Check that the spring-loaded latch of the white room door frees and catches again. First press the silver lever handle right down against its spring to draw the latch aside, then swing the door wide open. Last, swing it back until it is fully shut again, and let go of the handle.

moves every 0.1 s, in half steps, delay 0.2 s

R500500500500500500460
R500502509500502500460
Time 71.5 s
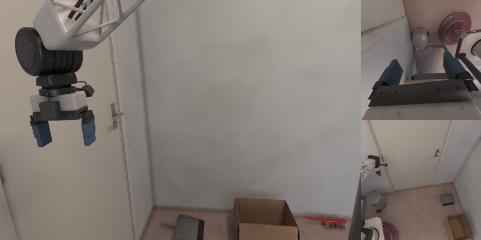C516 R437547374500600500600500496094e562438300

R501506521500504500460
R500512543501506503463
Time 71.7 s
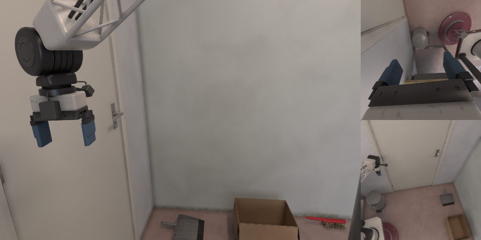C516 R437547375500600500600500495088e561438301

R500516570503510506500
R500522597511516514500
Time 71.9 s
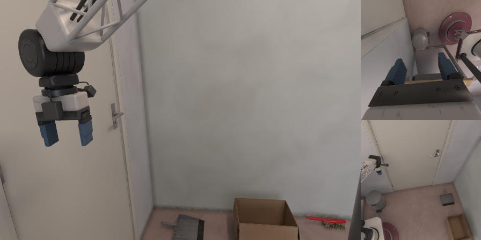C516 R437548379499600500600501493059e560438302

R497528618517520524500
R497530627525522533500
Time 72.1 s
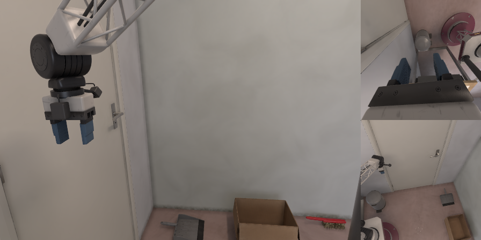C516 R437550389495600503599506487051e557439305

R496528629533522542500
R495522628535522545500
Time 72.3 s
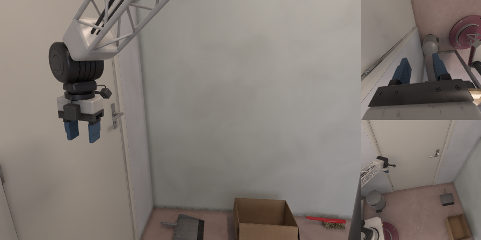C516 R436554406480597516595523479051e556440308

R494522625537524546500
R495522623539522547500
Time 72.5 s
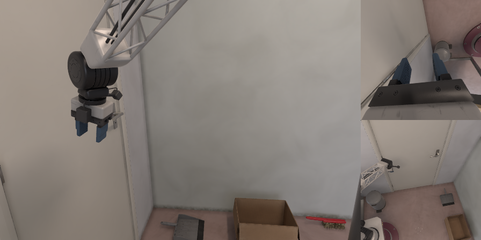C516 R435556416470592526590536476051e555441310

R495520623540520545500
R494518621540520545500
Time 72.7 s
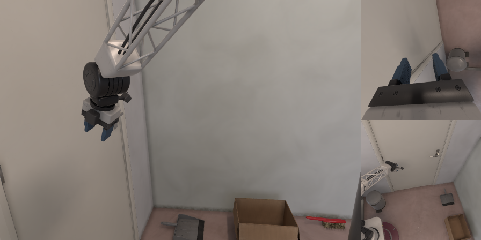C516 R435558430458581541580554475051e554443313

R495518619539518547500
R496516617539516547500
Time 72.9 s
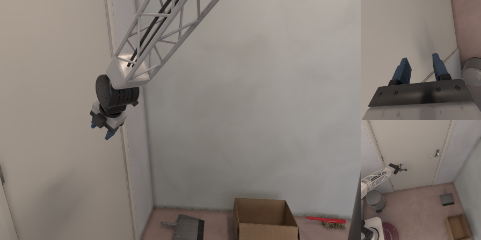C516 R434560443449567554569569478051e551446318

R496516617540514545500
R496514617540514545500
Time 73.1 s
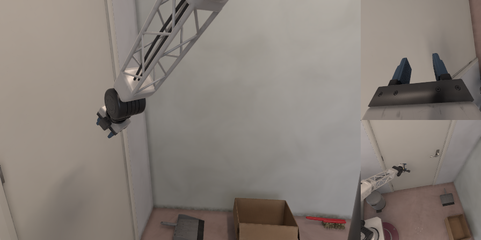C516 R433562455443550565554582485051e547450325

R494514616540512545500
R493518618537510542500
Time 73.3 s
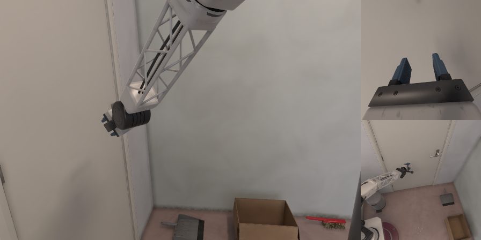C516 R433563468440530574540592495051e542455333

R491522622529508535500
R489522625517502529500
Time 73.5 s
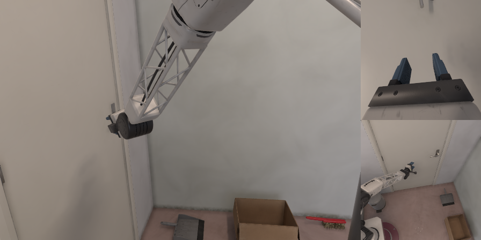C516 R432565481440511579525597506051e536461344

R485524625507492522500
R480524620500484513500
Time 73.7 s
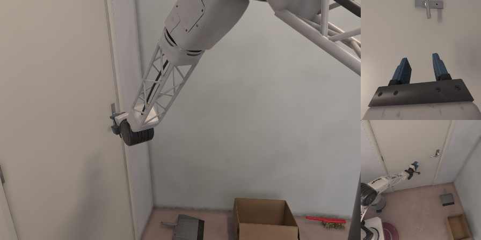C516 R431568494440499580515598512051e531468355

R478524617495480509500
R472522614494476508500
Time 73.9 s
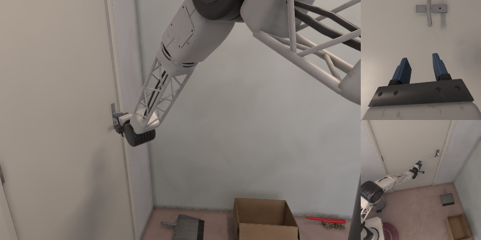C516 R429570507436496577509599513051e527475366

R469522612495474506500e486582587
R465520603498476504500e488592575
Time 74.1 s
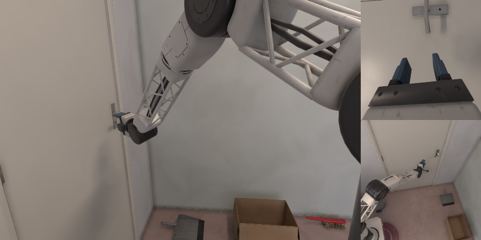C516 R425573522428496569504599511051e525480376

R462516591499480502500e484578570
R461510575499486502500
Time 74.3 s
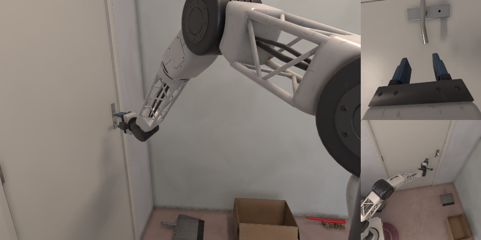C516 R423575531424495564503599510051e524490384

R463506558498492499500
R466502539500496500500
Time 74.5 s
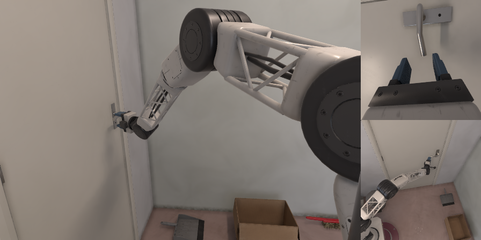C516 R419576539420495560502599510051e522497391

R476500524500498500500
R485500512
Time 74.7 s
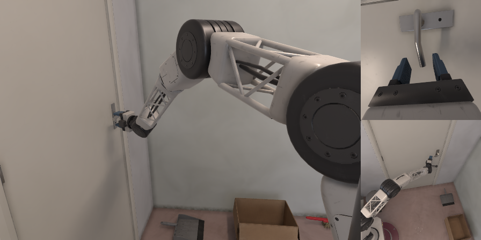C516 R415576544419496559502600510051e519500395

hold
hold
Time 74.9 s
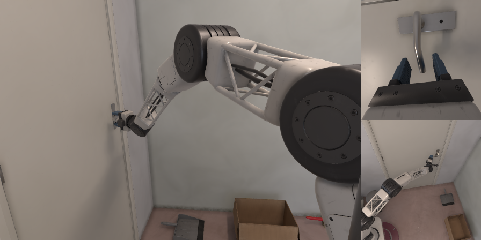C516 R413576545419496559502600510051e519501396

hold
hold
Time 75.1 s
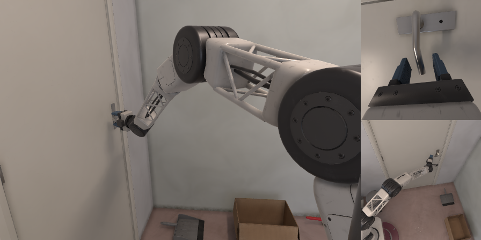C516 R413576545419496559502600510051e518501396

R492500507500500500483
R482498513500500500470
R482498513
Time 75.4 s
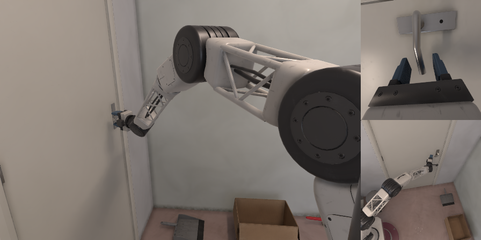C516 R413576545419496559502600510051e518501397

R486498511
hold
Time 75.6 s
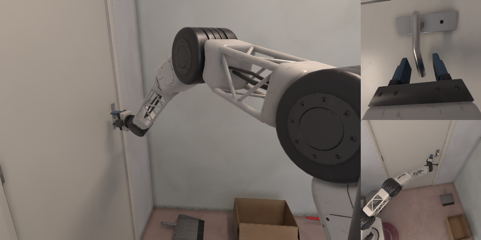C516 R411576547419496559502600510047e517503398

hold
R500498500
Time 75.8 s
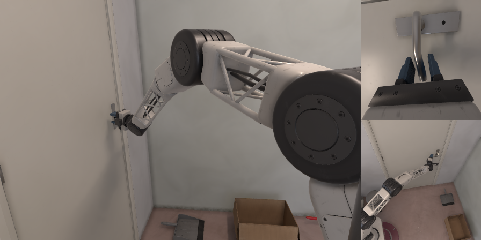C516 R409576548419496559502600510021e516503398

R499500502500500500480
hold
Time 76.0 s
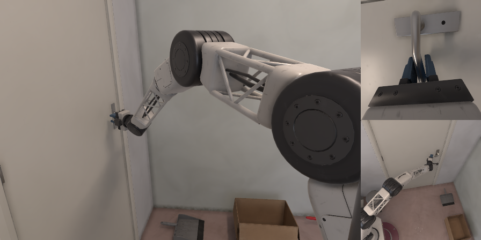C516 R409576548419496559502600510021e516503398

hold
hold
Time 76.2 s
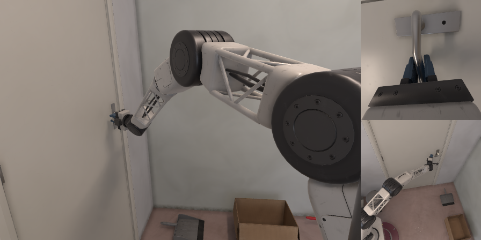C516 R409576548419495559502599511017e516503398

R500506500502500501500
R500512500509500500500
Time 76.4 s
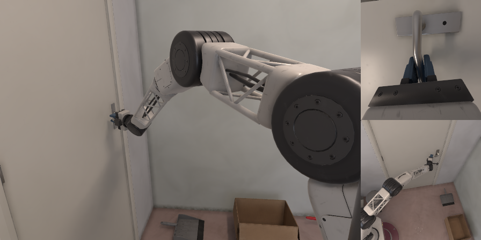C516 R409576548419495558502599512017e516504398

R501522503517500498500
R500528504527500496500
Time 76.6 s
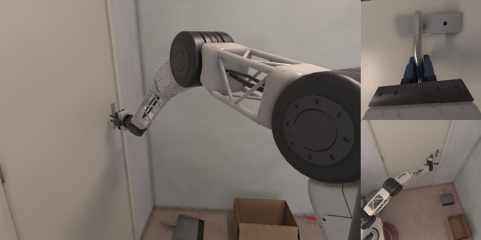C516 R409576548419493558502599515016e516505399

R501532507530500495500
R502534510532500494500
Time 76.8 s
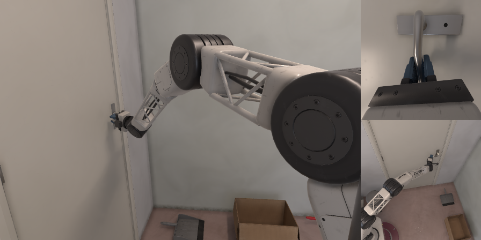C516 R409578548419489557504597525016e515508400

R501534512532500494500
R502532514532500494500
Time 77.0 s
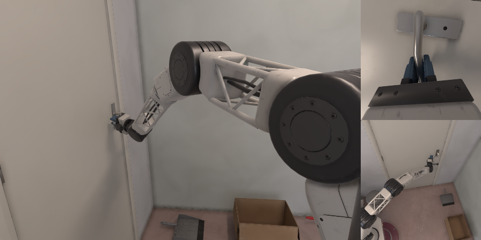C516 R409580549419483556506593537016e515512402

R502530517530498495500
R502528517530498495500
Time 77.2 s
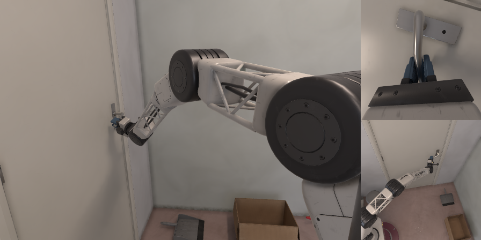C516 R410583549418477553508586550016e514517405

R502524517524500497500
R502522517520500497500
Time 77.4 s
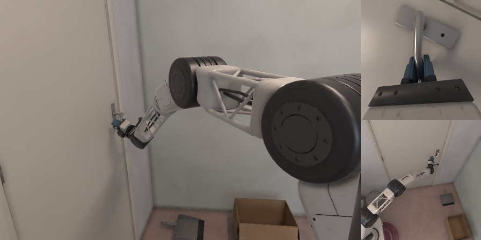C516 R410586551417471548509577563016e514522408

R502518517513500497500
R502514514507500499500
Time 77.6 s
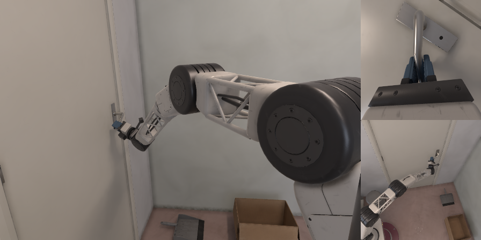C516 R410588552417468546510572569016e514525410

R503512513503500499500
hold
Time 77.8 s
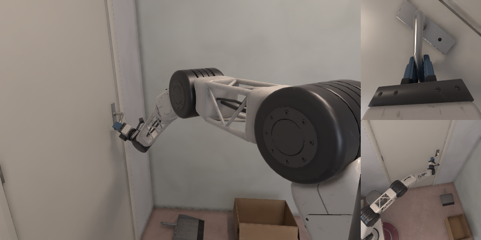C516 R410589553417466544511567573016e514527411

hold
R510508507496502500500
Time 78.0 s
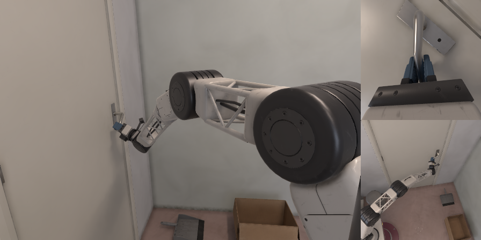C516 R410589553417466543511566574016e514527411

R522506505496504500500
R545504496490508502500
R565502488486512502500e531466471
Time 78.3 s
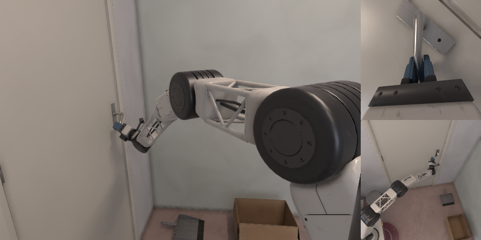C516 R411589552417466544512567574016e514526410

R584502481487514503500
R598504476490516502500
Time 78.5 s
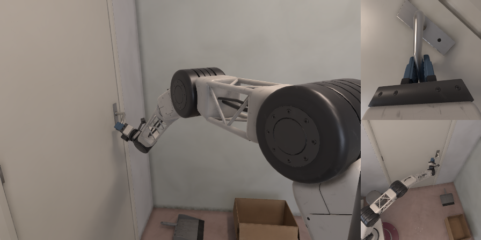C516 R416588551419467548514569571016e517522407

R607506472493518501500
R607506468496520500500
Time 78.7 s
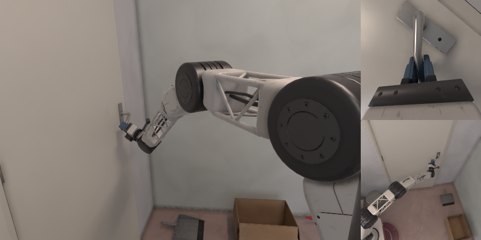C516 R425588548422467553517570569016e522517403

R607506463496520500500
R604506459496518500500
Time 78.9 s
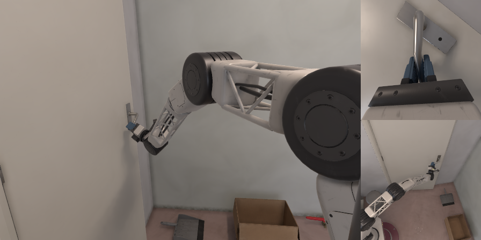C516 R436588544426467559522571567016e527512398

R602506456496518500500
R601508453496518500500
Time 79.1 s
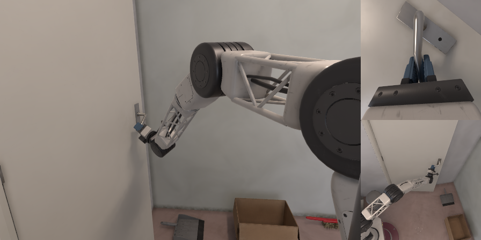C516 R450588538432467566528571565016e532507393

R598506450495518502500
R596506446495520502500
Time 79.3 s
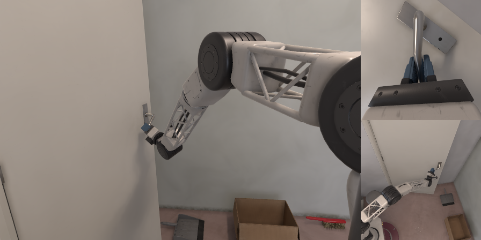C516 R461588533437467570533571563016e536502388

R596506441495520502500
R593508438496518500500
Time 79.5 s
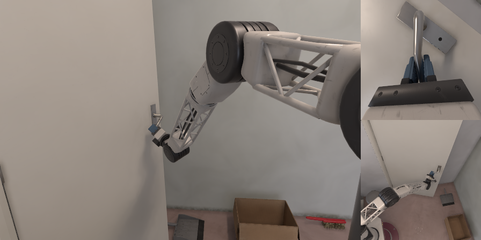C516 R471588526442467575537571560016e541498382

R589508436495518502500
R587506432495520502500
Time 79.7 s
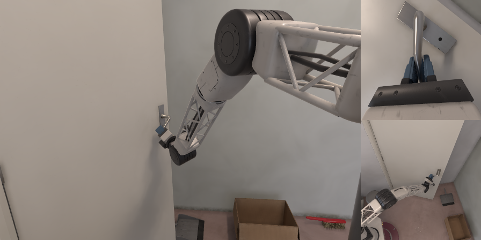C516 R478588521447467578540571558016e544494375

R586508430495520502500
R583508426495518502500
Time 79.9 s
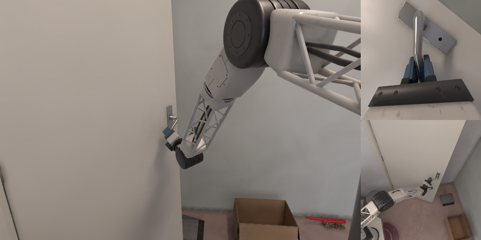C516 R487588513452467581544571555016e548490369

R580506424495518502500
R577506421494520503500
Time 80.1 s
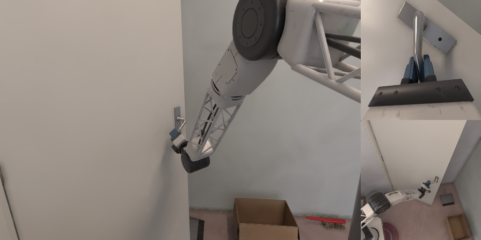C516 R498588502460467585549571551016e551486362

R575506417494520503500e528476429
R571508415496520503500
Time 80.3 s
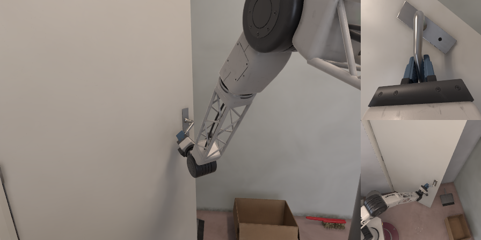C516 R504588496465467588552571548016e554483355

R568508412496518503500
R565506410495518504500
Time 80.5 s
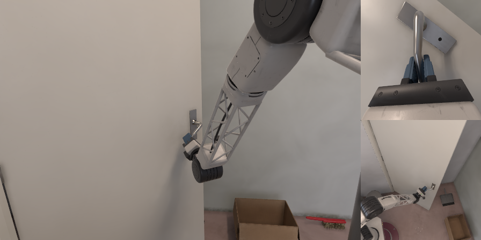C516 R513588484473467591557571542016e557481347

R561506408495520504500
R558506406495520504500
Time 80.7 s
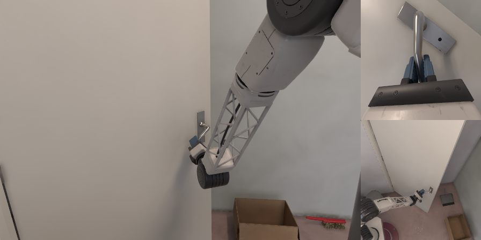C516 R520588473479467592559571539016e559478339

R554506404495520504500
R552506401495520504500
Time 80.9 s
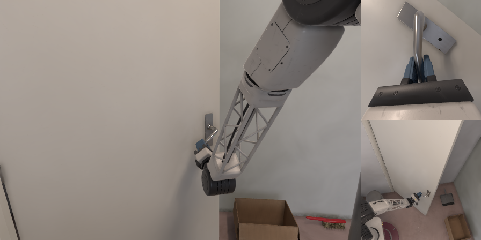C516 R524588465485467593562571535016e561476332

R547508400495518504500
R543508399497518505500
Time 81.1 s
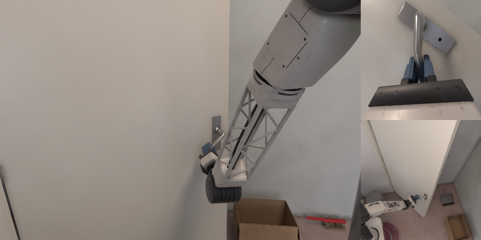C516 R529588454492467594564571530016e563473324

R538508396497520505500
R535508394497520505500
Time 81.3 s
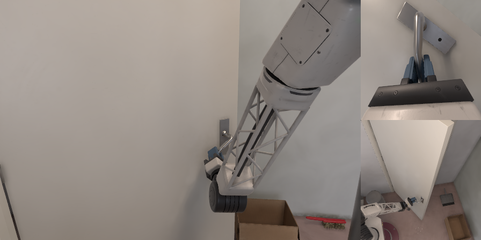C516 R534588440500467594566571525016e565472316

R531508392497520505500
R527508392497520505500
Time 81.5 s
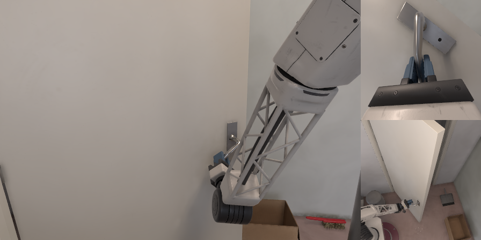C516 R537588429507467594568571519016e567470308

R522508392497520505500
R518508392497518505500
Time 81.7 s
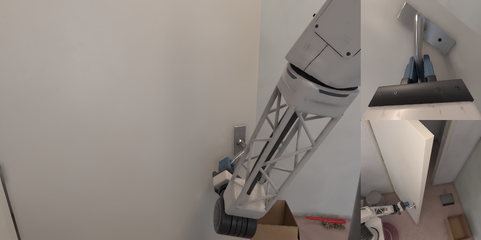C516 R539588420513467594569570515016e570469301

R515508397497518505500
R511508404499516506500
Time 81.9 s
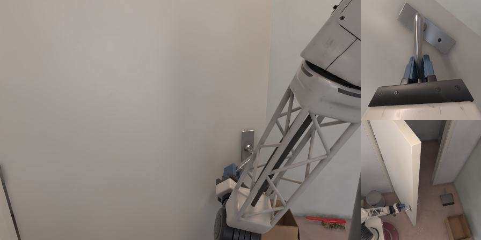C516 R541588408519467592570570510016e573468295

R507508413499516506500
R506508420499514506500
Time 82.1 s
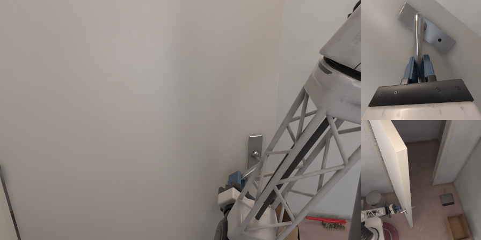C516 R542588396526467591571571505016e576467290

R503508425499514506500
R501508433499512506500
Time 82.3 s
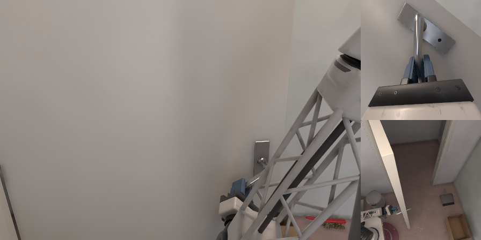C516 R542588387531467589571571501016e579467288

R502508445499510506500
R502508461499508506500
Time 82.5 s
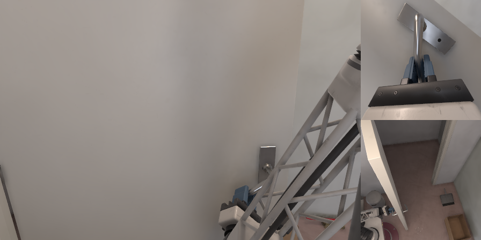C516 R541588379535467588571571498016e582467287

R503508477
hold
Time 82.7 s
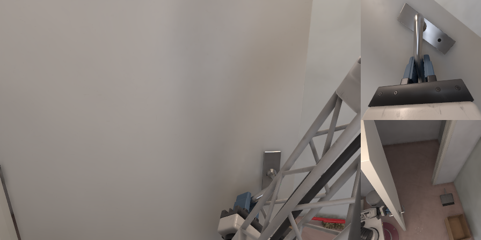C516 R541588373538467586571571495016e583467287

hold
hold
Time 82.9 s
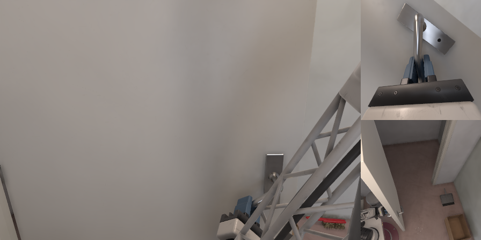C516 R540588371539468586570571494016e583467287

R507508508
R508508520499496506500
R509506539499492506500
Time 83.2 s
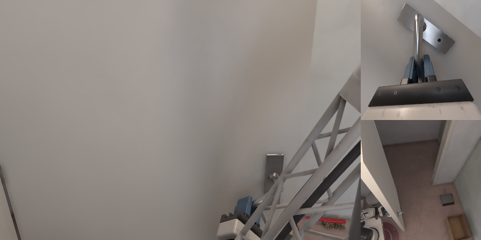C516 R540588372539468586571571494016e583467287

R510508555499490506500
R511508566499488506500
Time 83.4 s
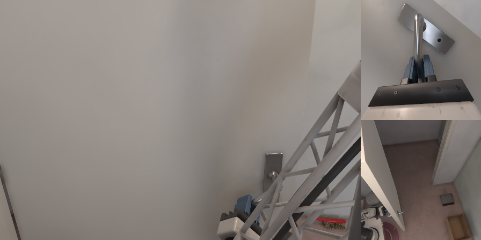C516 R541588376537468587571571496016e582466287

R509508570500488504500
R507508573501486507500
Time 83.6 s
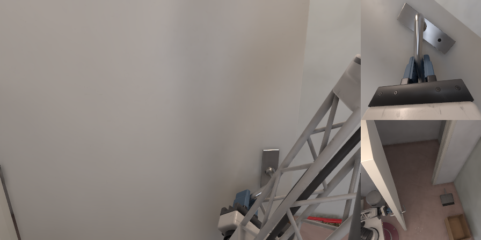C516 R541588382534468588571571498016e579466288

R505508581501484507500
R503508589499484506500
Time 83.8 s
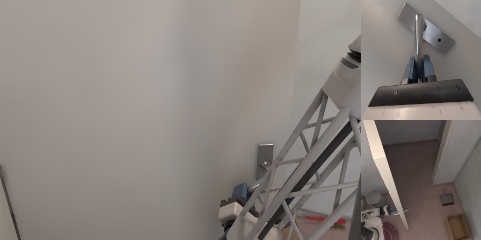C516 R542588390529468590571570502016e576466290

R499508598499482506500
R494508603499482506500
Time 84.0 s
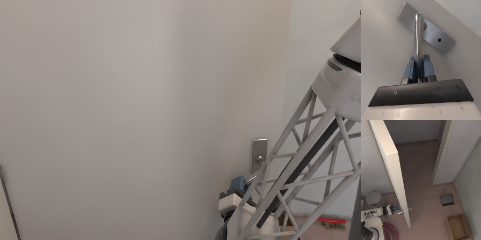C516 R541588400524468592571571507016e573467294

R490508605499480506500
R486508605499480506500
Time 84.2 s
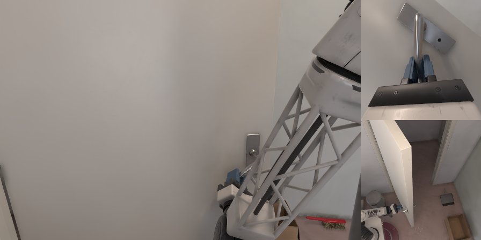C516 R540588414516468593570571512016e570468300

R484508604499480506500
R480508604497482505500
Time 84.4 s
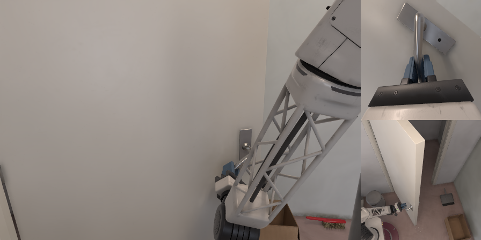C516 R538588423511468594569571517016e568469307

R475508604497482505500
R471508604497480505500
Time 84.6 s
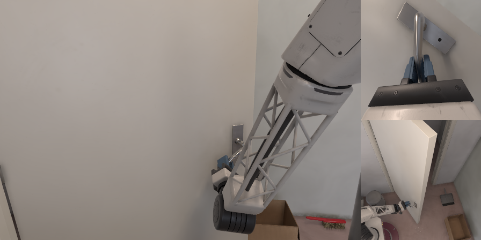C516 R536588435504468595567571521016e566471314

R467508602497480505500
R464508601498480504500
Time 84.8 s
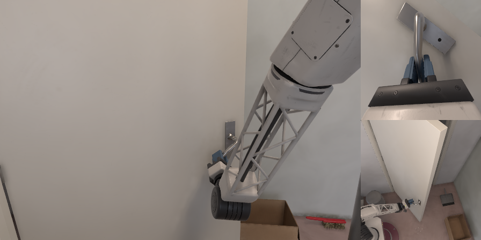C516 R532588446497468595566571526016e564472322

R460508599498480504500
R457508597497482505500
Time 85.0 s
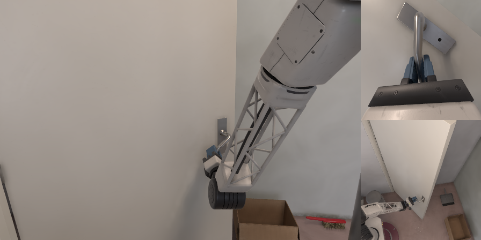C516 R528588457490468594563571531016e562474330

R452508597497482505500
R449508595498480504500
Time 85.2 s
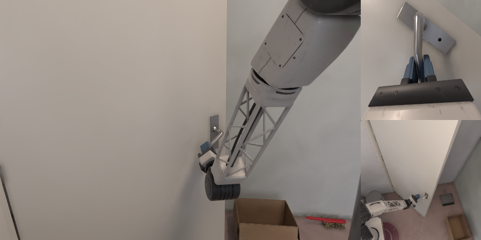C516 R521588471481468593560571536016e560477337

R446508591498480504500
R442508590498482504500
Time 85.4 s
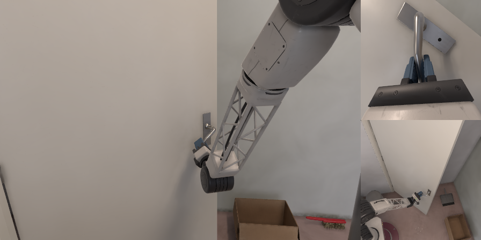C516 R517588479476468592558571539016e557479345

R439508588498482504500
R435508586498480504500
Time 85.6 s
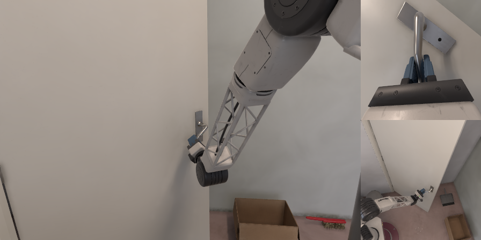C516 R510588488469468590555571544016e555482352

R432508584498480504500
R429508580496482503500
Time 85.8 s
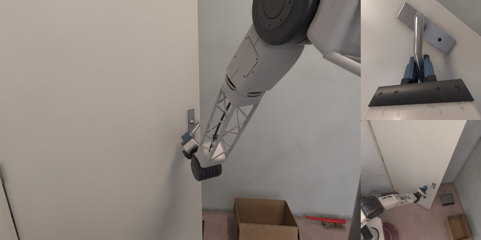C516 R502588498463468587552571548016e552485360

R426508577496482503500
R423508575498482504500
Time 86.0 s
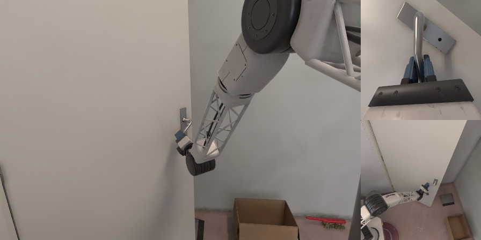C516 R492588509455468584547571552016e549488367

R419510573498480504500
R417510569496480503500
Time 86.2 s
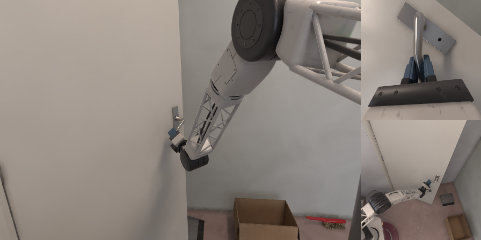C516 R486588515451469581544571554016e546492373

R417510565496482503500
R414510561496482503500
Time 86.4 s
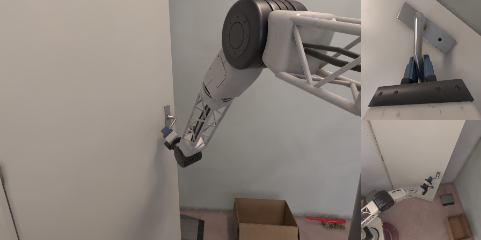C516 R476588523445468577540571558016e542496380

R411510560496482503500e463548550
R408510556496482503500
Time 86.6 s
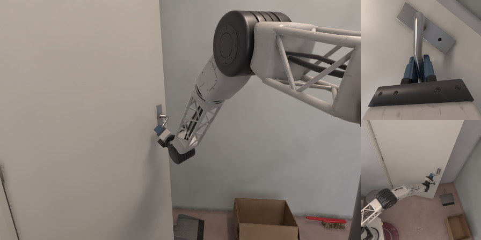C516 R466588529439469573536571560016e538500386

R405510552496480503500
R405510548496480503500
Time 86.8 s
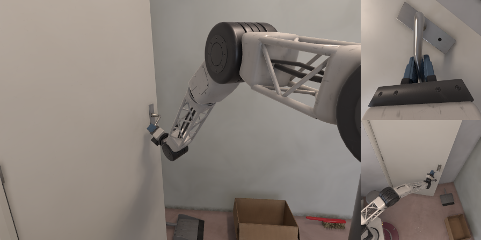C516 R456588536434469569531571563016e534505391

R403510544496482503500
R402510542497482501500
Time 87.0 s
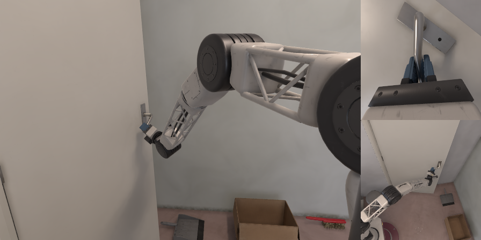C516 R442588542428469562525572565016e529510396

R402510537497482501500
R409510532497484501500
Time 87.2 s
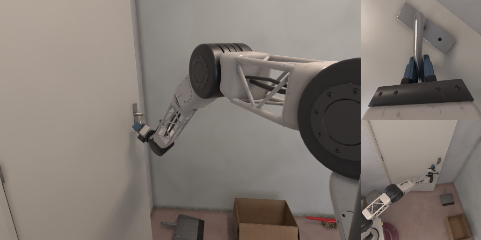C516 R434588545425469558522572566016e524515401

R425510524498486504500
R442510517498488504500
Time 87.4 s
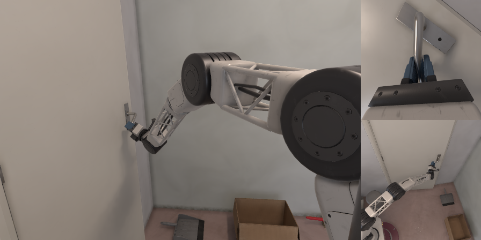C516 R421588550420469552516572568016e519520405

R460510513497492501500
R473510509
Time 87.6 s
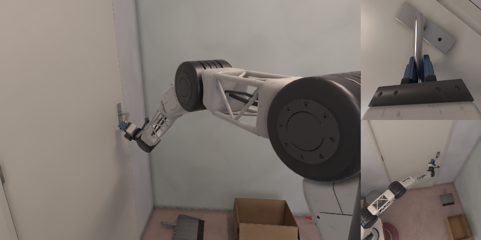C516 R415588551418468548513571569016e516523408

R483510507497498501500
R488510505497498501500
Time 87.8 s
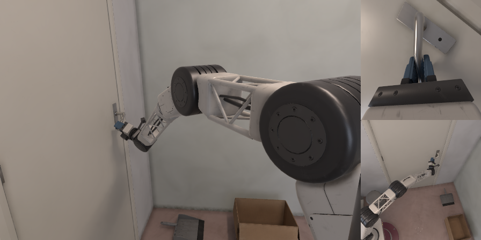C516 R411588552417469546511572569016e514525409

R486510506
hold
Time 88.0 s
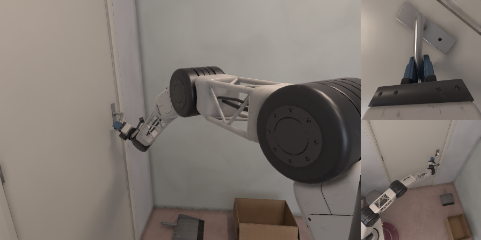C516 R410588552417468546511571570016e514525409

hold
R488510505
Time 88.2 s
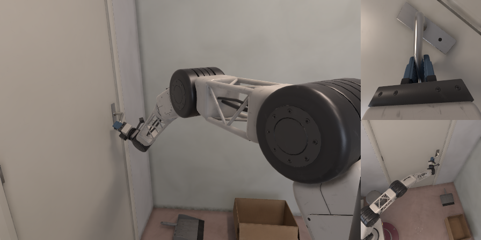C516 R410588552417468545510571570016e514526409

R488508505493498501500
R488504501484498501500
R487498495474498502500
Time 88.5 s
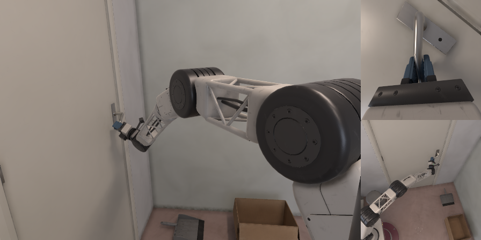C516 R410588552417468545510571570016e514526409

R486492493466500505500
R487488491461500505500
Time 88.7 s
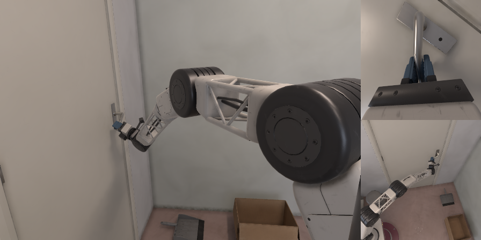C516 R410587552417469547510575566016e514523408

R487486491457498505500
R488484494457498505500
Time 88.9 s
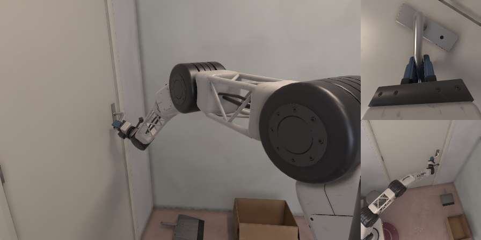C516 R410584550418475551508584554016e514518405

R489486494460500504500
R489486494461500505500
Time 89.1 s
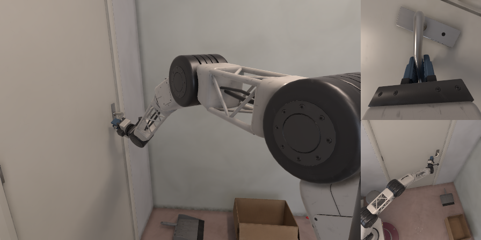C516 R409581549418481554506591541016e515513403

R490488497466500505500
R492490498470500505500
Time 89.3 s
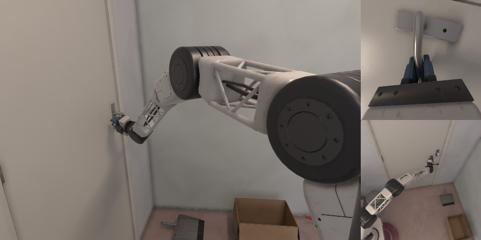C516 R409579549418485556505595532016e515509401

R496494498476500503500
R502500496483502502500
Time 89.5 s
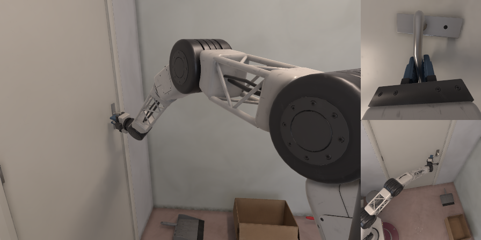C516 R409577548419491557503598519016e516506399

R509502496488502501500
R514504494490502502500
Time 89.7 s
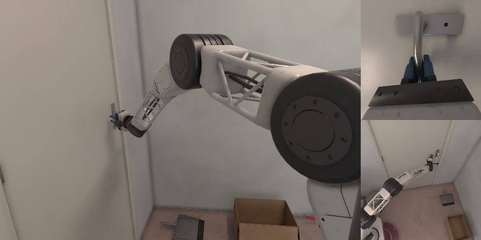C516 R409576548419493558502599514016e516504399

hold
hold
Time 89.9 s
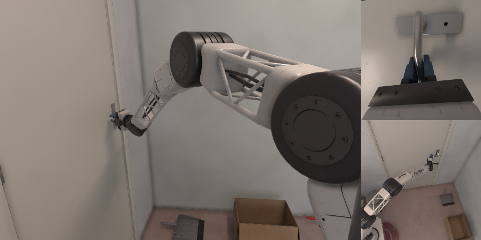C516 R410576548419494559503599514016e516504398

R507504495492500503510
R505504496492500503530
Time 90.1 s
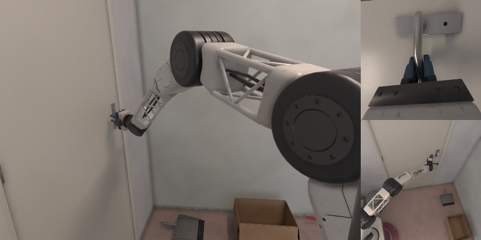C516 R410576548419494559502599513016e516503398

hold
hold
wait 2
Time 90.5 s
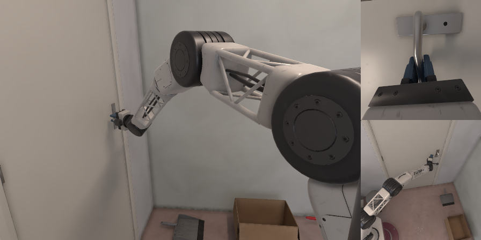C516 R410576548419495559502599512033e516503398

R500500500
hold
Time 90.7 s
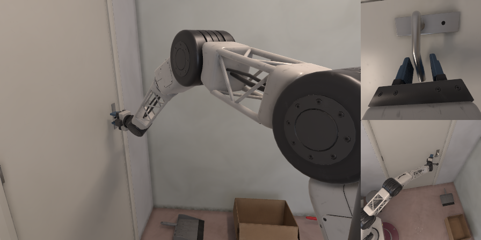C516 R410576548419495559502599511046e517503398

R506500497e505502494
R514502489
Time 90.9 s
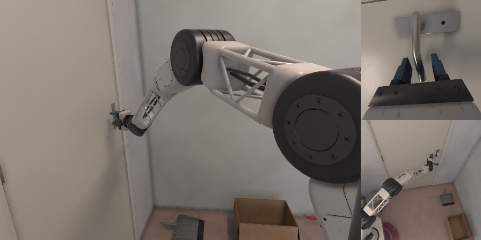C516 R410576548419495559501600510046e517503398

R531502480
R544502471
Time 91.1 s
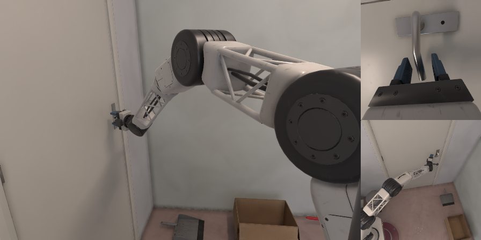C516 R412576547419495559501600510046e518503397

R557500464
R564502459
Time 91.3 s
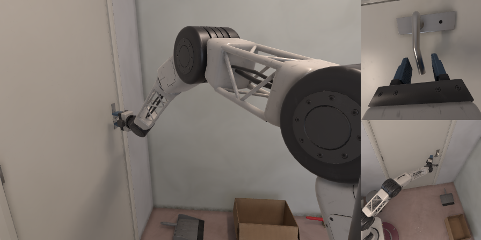C516 R417576544419495559501600510046e520500395

R567504462
R561502469
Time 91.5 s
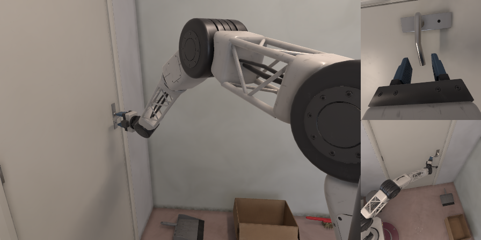C516 R423577539419495559501600510046e524496391

R545502478
R527502487
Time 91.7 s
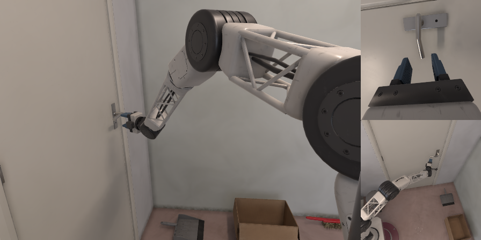C516 R430577536419495559501600510046e528493389

hold
R503500499
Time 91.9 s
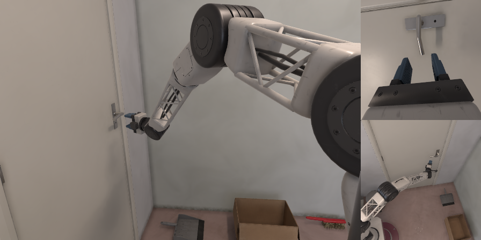C516 R433577534419495559501600510046e529492387

hold
hold
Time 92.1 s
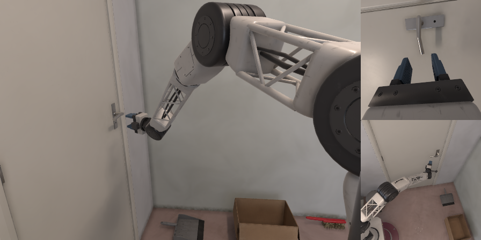C516 R434577534419495559501600510046e530492387

hold
R500500500
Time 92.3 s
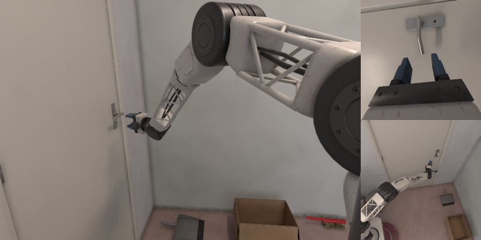C516 R434577534419495559501600510046e530492387

hold
hold
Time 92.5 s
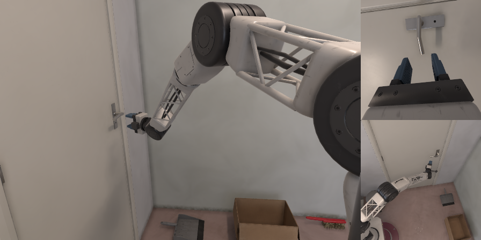C516 R434577534419495559501600510046e530492387

hold
hold
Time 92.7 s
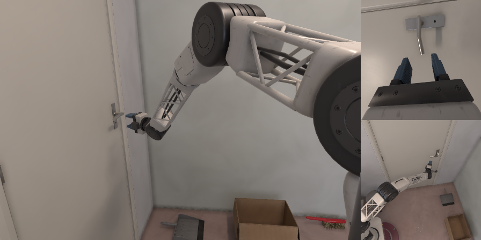C516 R434577534419495559501600510046e530492387

done
